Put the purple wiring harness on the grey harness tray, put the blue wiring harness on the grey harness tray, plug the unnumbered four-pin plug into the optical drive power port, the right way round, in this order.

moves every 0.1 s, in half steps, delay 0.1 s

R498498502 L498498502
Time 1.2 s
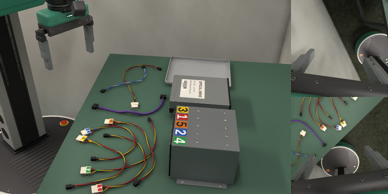C535 R453595431500600500430500429110e366550400 L526572610500600500429500429110e481486536

R502502502500498500500
R510510505500496500500
R523524510500490500500
R538538518500484500500
R552550524500478500500
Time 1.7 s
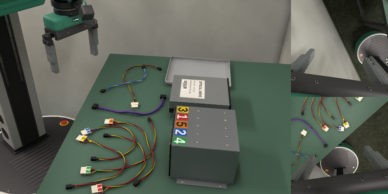C535 R458600433500600500435500424110e371552402 L526572610500600500429500429110e481486536

R562558527500474498465
R565562529500472498500
R565562529498472498460 L496498500
R565562529498474498460e566526541
R563562529500474500460e564526545
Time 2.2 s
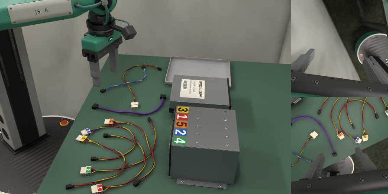C535 R476617441500600500456500410050e388561411 L526572610500600500429500429110e481486535

R562562527500472498472e561530547
R556564524500474498500e557534548
R542560519500476498500e542532541
R525556513500480498500e525528529
R510546505498484498500
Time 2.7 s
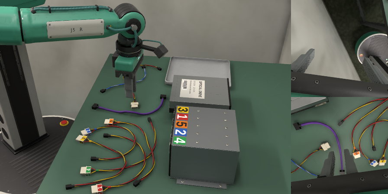C535 R489633446499600501476500403022e399567421 L527572610500600500429500429110e481486535

R500532500498490498500
R498518500500494498500
hold
hold
hold
hold
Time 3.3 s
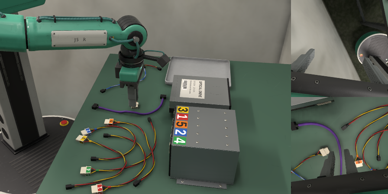C535 R490639447500600500483500401022e401571423 L526572610500600500429500429110e481486535

R496498500
R494496499
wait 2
R498500500
R498510500
R498524500500498500500
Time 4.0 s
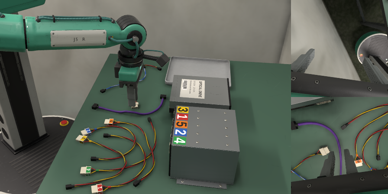C535 R490639447500600500483500402022e400571423 L526572610500600500429500429110e481486535

R498536500
R498540500
R498536500
R498526500
R498512500
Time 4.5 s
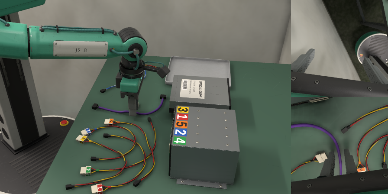C535 R490648446500600500484500401022e401576425 L527572610500600500429500429110e481486535

R498502500
hold
R496498500500500500478
hold
hold
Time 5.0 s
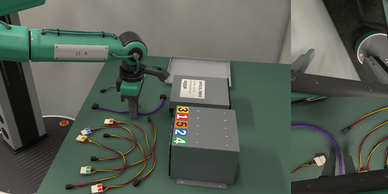C535 R490650446500600500484500401006e401577426 L526572610500600500429500429110e481486535

hold
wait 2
R496484504
R493470505
R489452509500502498500e497476488
R487436511500506496500e490468481
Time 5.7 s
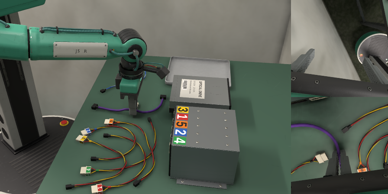C535 R489646447500600500483500401006e400574424 L527572610500600500429500429110e481486535

R491424511501514490500e484466476
R495418508502522484500
R499416508502528480500
R507416513504530480500
R522420524504528480500
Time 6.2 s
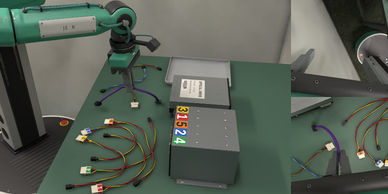C535 R489625450513599500466505406006e394565416 L526572610500600500429500429110e481486535

R536422538504528480500e515472508
R549428551506528479500e530474519
R560436561506528479500e545478533
R567454569508526481500
R573470574508526481500
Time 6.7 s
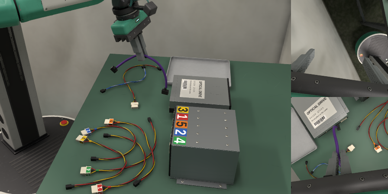C535 R501607462531595499444518419006e403559423 L526572610500600500429500429110e481486535

R574486578510526479500
R574492578510524479500e550512560
R574496576510522479500e550510564
R574500576512522479500e549516570
R572510576514524479500e545524573
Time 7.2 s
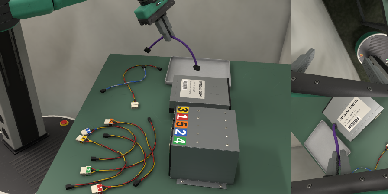C535 R522604483547588499432536436006e417562440 L526572610500600500429500429110e481486535

R571520574514524479500e542528577
R565530567512520479500e536530574
R556532558512518481500e529530569
R540524542509512487500
R522516524507508491500
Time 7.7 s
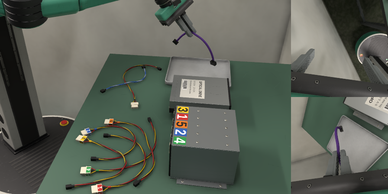C535 R540611502561579499429554455006e425569459 L527572610500600500429500429110e481486535

R507508509
hold
hold
hold
hold
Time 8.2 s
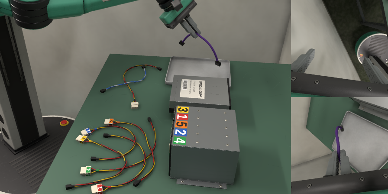C535 R542612504563578500429557458006e426570460 L526572610500600500429500429110e481486535

hold
hold
hold
hold
hold
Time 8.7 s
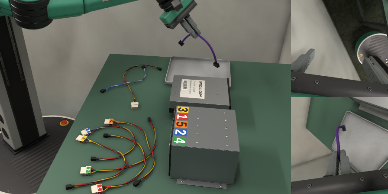C535 R542612504563578499429557458006e426570460 L526572610500600500429500429110e481486535

R496510498
R497526494
R497548490500500502500
R497562488
R494570485500500504500e493530509
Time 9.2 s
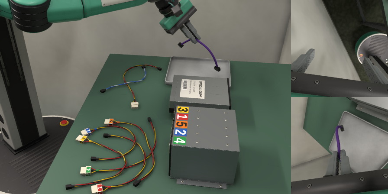C535 R542621502562578499429556458006e425575461 L526572610500600500429500429110e481486535

R488570483499500506500e493528507
R480566480501500508500e492528503
R474558481501500508500e490526497
R474548483499500508500
R477540488499500508500
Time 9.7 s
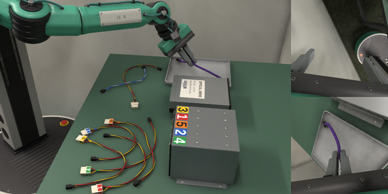C535 R539639497557582499425552458006e422582460 L526572610500600500429500429110e481486535

R481532490501500508500
R483524492501500506511
R488510497500500502500
R494502499
hold
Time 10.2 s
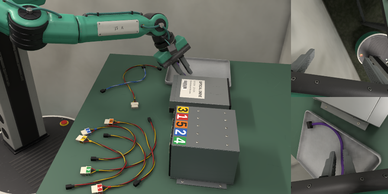C535 R535646495553585500423548458017e421585460 L526572610500600500429500429110e481486535

hold
hold
hold
R490486501
R482472500
R468456501498494502500
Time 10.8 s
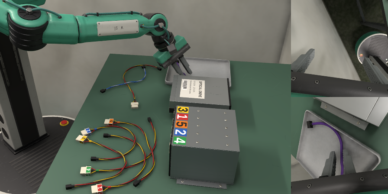C535 R534644495553585499423548458017e420584457 L527572610500600500429500429110e481486535

R458446502498488504500e487474454
R456454501495478506500
R460474502491470507503
R466488502491466509500
R468492503491466511500
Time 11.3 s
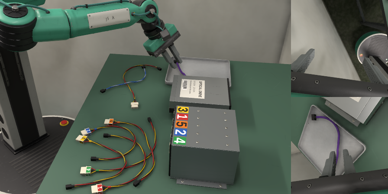C535 R525635496550587504429543445020e417580448 L526572610500600500429500429110e481486535

R470492503491466511500
R470494501489466511500
R468496501489464509500
R468496501491464509500e499484490
R470496501491466509500
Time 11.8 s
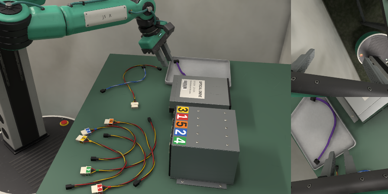C535 R517634496539592509448531421020e416577444 L526572610500600500429500429110e481486535

R470496501491466509503
R468498501491466511500
R468500501491466511500
R468502501491466511500
R468502499489466509500
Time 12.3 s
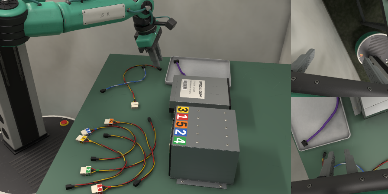C535 R509634496527596512474519405023e415573442 L526572610500600500429500429110e481486535

R468502499489466509500
R468506499491466509500
R470508501491466509500
R470508499491466511500e506488505
R468506501491466511500
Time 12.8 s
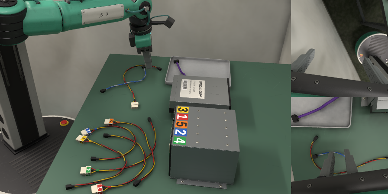C535 R502635496515598510504509401023e415572441 L526572610500600500429500429110e481486535

R468506499489466509500
R470506499489466509500
R470506497491466509500
R472506497491470509500
R476504497493476507500
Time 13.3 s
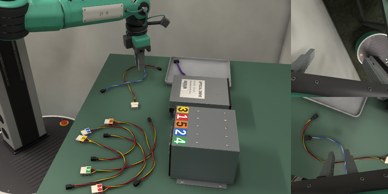C535 R493638495503600503538501408023e416569441 L526572610500600500429500429110e481486535

R486500501496486504500
hold
hold
hold
R498506498500498500500
R498516496500494500497
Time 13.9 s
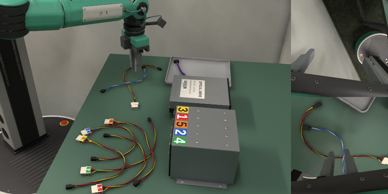C535 R491639495500600500546500411023e416569442 L526572610500600500429500429110e481486535

R501528492500488500500
R503534490500484500500
R503532490500488500500
R500528496500494500500
R498522498e501508506
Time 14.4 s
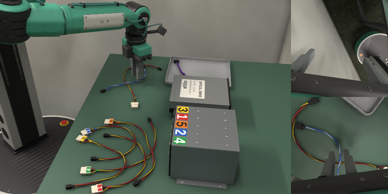C535 R492647493500600500555500417020e416574443 L527572610500600500429500429110e481486535

R496516500
hold
R498500500
R498498500500500498480
hold
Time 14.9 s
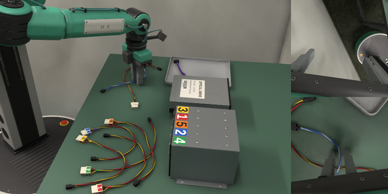C535 R492650493500600500555500417020e416574443 L526572610500600500429500429110e481486535

hold
hold
hold
hold
R498484500
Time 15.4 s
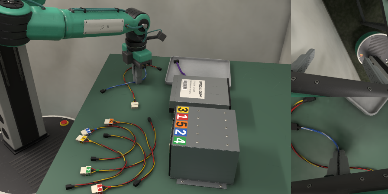C535 R492650493500600500555500417003e416574443 L526572610500600500429500429110e481486535

R498468500
R498448500500504498500
R498438500500510496500
R500442500503522492500
R500452500503530488500e492478481
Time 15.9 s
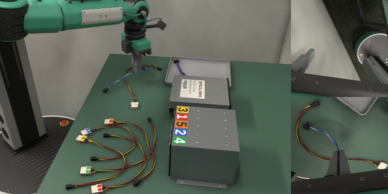C535 R492638493504600501548499412003e415569440 L526572610500600500429500429110e481486535

R500462500503534488500e492482483
R502466500503536486500e492488485
R504468500503534486500e491492487
R506468501503534486500e493492489
R510466501505534486500e495492491
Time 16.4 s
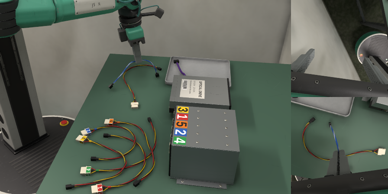C535 R494629493516599500517498402003e413565435 L526572610500600500429500429110e481486535

R516462502505534486500
R522460504507534487500
R525460507507534487500
R531456507507534487500
R536456506510534485500
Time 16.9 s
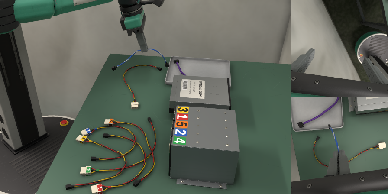C535 R501618494528596500485504401003e414562436 L526572610500600500429500429110e481486535

R540462506512534485500
R542472506512532485500
R547482511512532485500e519500526
R551490509512532485500
R553492512514532485500
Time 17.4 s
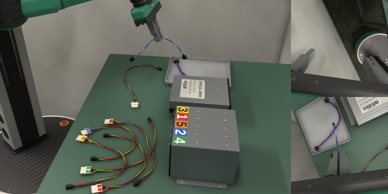C535 R514612496540591499457518412003e417562441 L526572610500600500429500429110e481486535

R553496510516532486500
R555496512516530484500
R555496510516530484500
R553498510518530486500
R553502512518530486500
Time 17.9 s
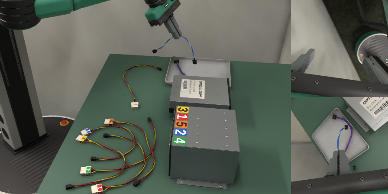C535 R528612499550586500439536430003e421566448 L526572610500600500429500429110e481486535

R553504512518530484500e518514542
R551506511518528484500e516514542
R541506508515522488500e512514537
R530504505513516489500
R516500502507510493500
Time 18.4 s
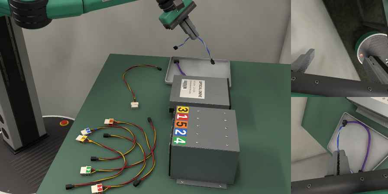C535 R542614502561579499429554455003e426570460 L527572610500600500429500429110e481486535

hold
R496496500500500500500
hold
R496498500
hold
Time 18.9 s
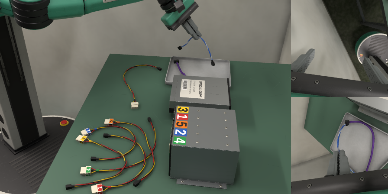C535 R543614502562579499429555456003e426570461 L526572610500600500429500429110e481486535

hold
hold
hold
hold
hold
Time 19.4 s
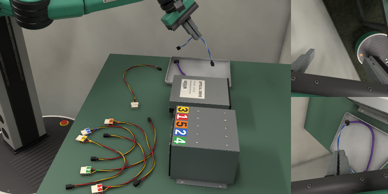C535 R543614502562579499429555456003e426570461 L526572610500600500429500429110e481486535

R502510502502496498500
R506526505502492496500
R511544507505486494500
R515560508505482494500
R510566505505486492500
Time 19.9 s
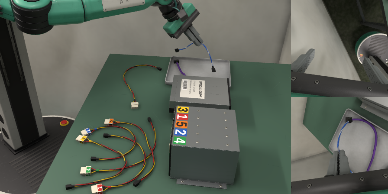C535 R546623503563577508435558451003e425577463 L526572610500600500429500429110e481486535

R500564502503494490500e491538509
R489558493499502494500e490530501
R480554484496506500500e488524497
R474548479496508504500
R474540479495508506500
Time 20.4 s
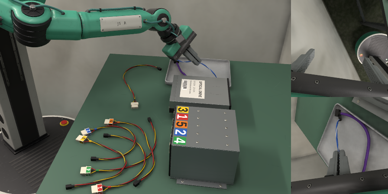C535 R544638501566575507437560451003e423584463 L526572610500600500429500429110e481486535

R476532483495506506500
R481522488497506506512
R489510493498504504500
hold
R496498500
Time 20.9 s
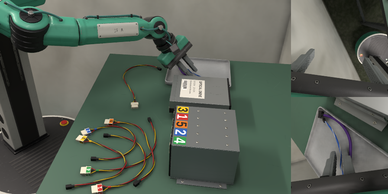C535 R540645498563578501432556453015e421587462 L526572610500600500429500429110e481486535

hold
hold
hold
hold
hold
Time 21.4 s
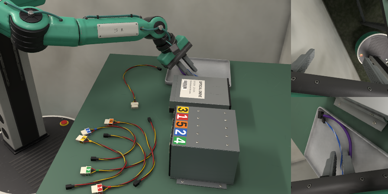C535 R540645498563578501432556453015e421587462 L526572610500600500429500429110e481486535

hold
hold
hold
hold
hold
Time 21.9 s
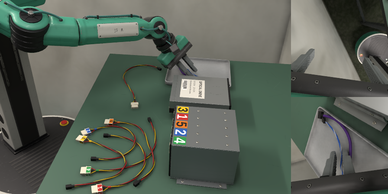C535 R540645498563578501432556453015e421587462 L526572610500600500429500429110e481486535

R496496500
R490488501
R480476500
R464460496500502500500
R451450491500504504509
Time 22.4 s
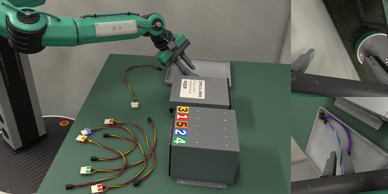C535 R536641498563578501432556453015e419586456 L527572610500600500429500429110e481486535

R438456477499510512500e483476448
R428470462498516520508e485474452
R426482454495520524500e484478460
R427488450495522526508e487482468
R427494448495524528500e489484473
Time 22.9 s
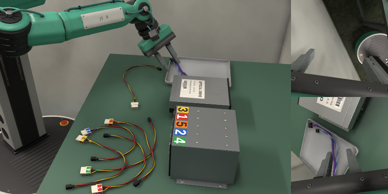C535 R519633488549587490417542463039e414581443 L526572610500600500429500429110e481486535

R429498446497524528500e489486475
R433504445497524528500
R434508441495524528500
R436512443495524528500
R440516441495524528500
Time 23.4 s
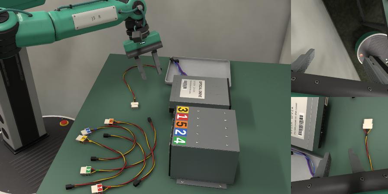C535 R501635472522595479403519482039e409579436 L526572610500600500429500429110e481486535

R444522444495522526500e493498489
R447524448495518524500
R460520462496514518500
R474516477499508510500
R487508491500504504500
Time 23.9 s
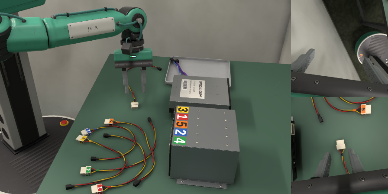C535 R491641461502597474400501496039e407579433 L526572610500600500429500429110e481486535

hold
R498498500
hold
R498500500500500500497
R498508500
R500520498500500500496
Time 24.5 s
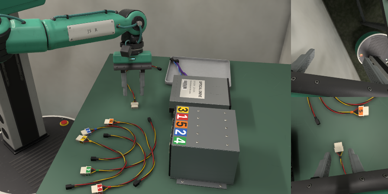C535 R490642460501597474400500497036e407580433 L526572610500600500429500429110e481486535

R500526498
R500528500
R500524500
R498518500
R496510502
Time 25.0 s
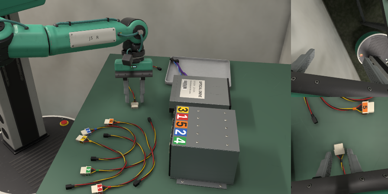C535 R491649460500597474400500497034e407584435 L526572610500600500429500429110e481486535

hold
hold
R498498502500498500466
hold
hold
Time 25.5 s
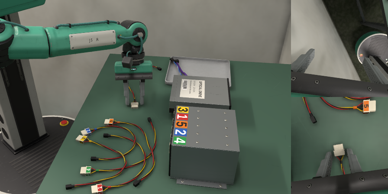C535 R490650460501596474400500496024e407584435 L526572610500600500429500429110e481486535

hold
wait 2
R498492500502490500500
R498484500504478500500e497486490
R500478500504470500500e496480485
R500476500504466500500
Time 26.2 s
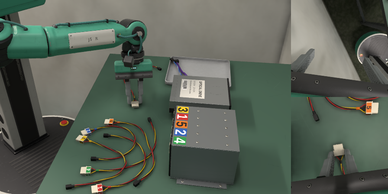C535 R491648460503597476401499485023e406582433 L527572610500600500429500429110e481486535

R500478498504464500500
R503482494504462502500
R507486491504462502500
R511490487502464500500
R514494485502464498500
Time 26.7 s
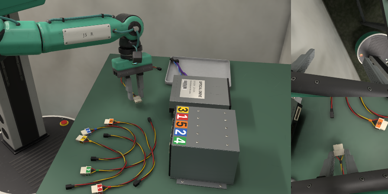C535 R492644459509598481412499452023e404579429 L526572610500600500429500429110e481486535

R514494485502464498500e497488492
R512494483502464498500
R512496483500462498500
R514496483500462498500
R514494483500464498500
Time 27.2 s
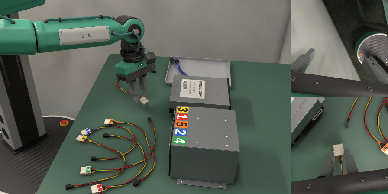C535 R496643455515598486431501427023e402577427 L526572610500600500429500429110e481486535

R514494483498464496500
R514494485498464496500
R514494485498464496500
R514494483498464496500e502492498
R516496484496464496500
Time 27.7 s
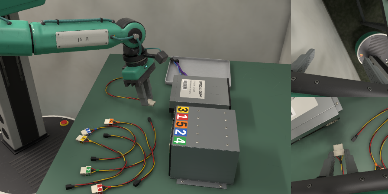C535 R501642450522597493463501407023e401575425 L526572610500600500429500429110e481486535

R518496484496466496500
R519496488498476496500
R521496492
R512498497500498500500
hold
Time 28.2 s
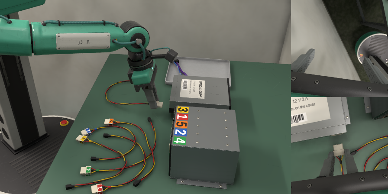C535 R507641447526596496483500401023e403575427 L526572610500600500429500429110e481486535

hold
hold
R500498496500498500500
R507498495
R509498495
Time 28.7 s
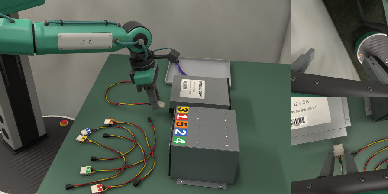C535 R508641446526597496484500401023e404575428 L526572610500600500429500429110e481486535

R509500495498500498500
R506500497
R502498498
hold
hold
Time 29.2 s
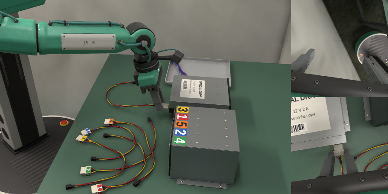C535 R510642445527596496485500401023e405575429 L526572610500600500429500429110e481486535

R498498500
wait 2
R498498500
R500498500
hold
R500498500
R500498500
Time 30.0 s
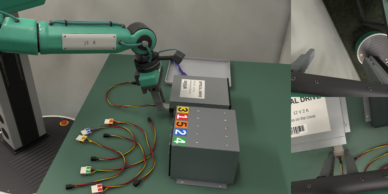C535 R511642445527596496484500401023e406575430 L526572610500600500429500429110e481486535

R500498500
R502498500
R506498499
R508498499
R512498497
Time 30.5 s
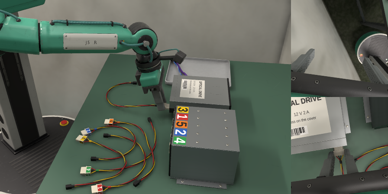C535 R512642445526596496485500401023e407575431 L526572610500600500429500429110e481486535

R516498498
R519498496
R521498496
R523498494
R521498496
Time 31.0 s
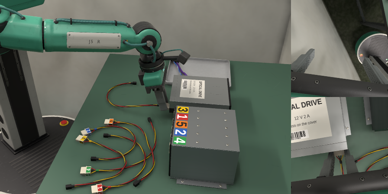C535 R513642445524597496485500401023e410575435 L526571610500600500429500429110e481487535

hold
hold
R508498497
R504498498
R498498500500500496500
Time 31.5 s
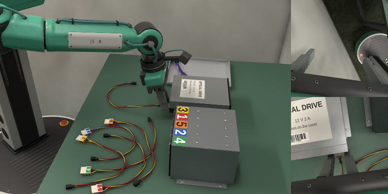C535 R514642445525597496485500401023e409575434 L526572610500600500429500429110e481487535

R494498501500500498500
R494498501
hold
L496496502
hold
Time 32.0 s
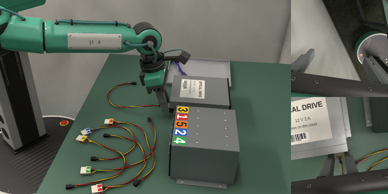C535 R514642445526596496485500401023e408575432 L527572610500600500429500429110e481486535

R492496501500500502519
hold
R496496502
L496498500
R498496500
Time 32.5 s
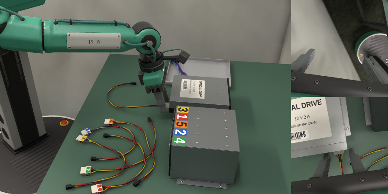C535 R513642445525597496485499401042e408575433 L526572610500600500429500429110e481486535

R496488500
R494474501
R490458503e499476490
R486442503500500500513e494468483
R480428502e486464476
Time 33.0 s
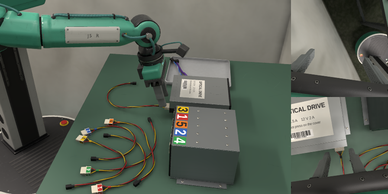C535 R512635445525597495485499401042e407572431 L527572610500600500429500429110e481486535

R474420503500498500521e485464474
R472418503e481460474
R471426505502500500503
R477446504
R486466503
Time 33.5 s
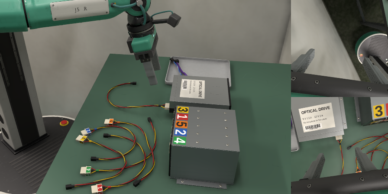C535 R505614446525597496485500401070e402561422 L526572610500600500429500429110e481486535

R492484501
hold
hold
hold
hold
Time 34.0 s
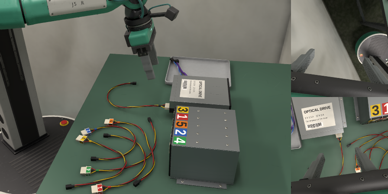C535 R505613446525597496485500401070e401560422 L527572610500600500429500429110e481486535

hold
hold
hold
hold
hold
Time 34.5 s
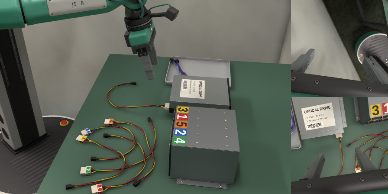C535 R505613446525597496485500401070e401560422 L527572610500600500429500429110e481486535

done
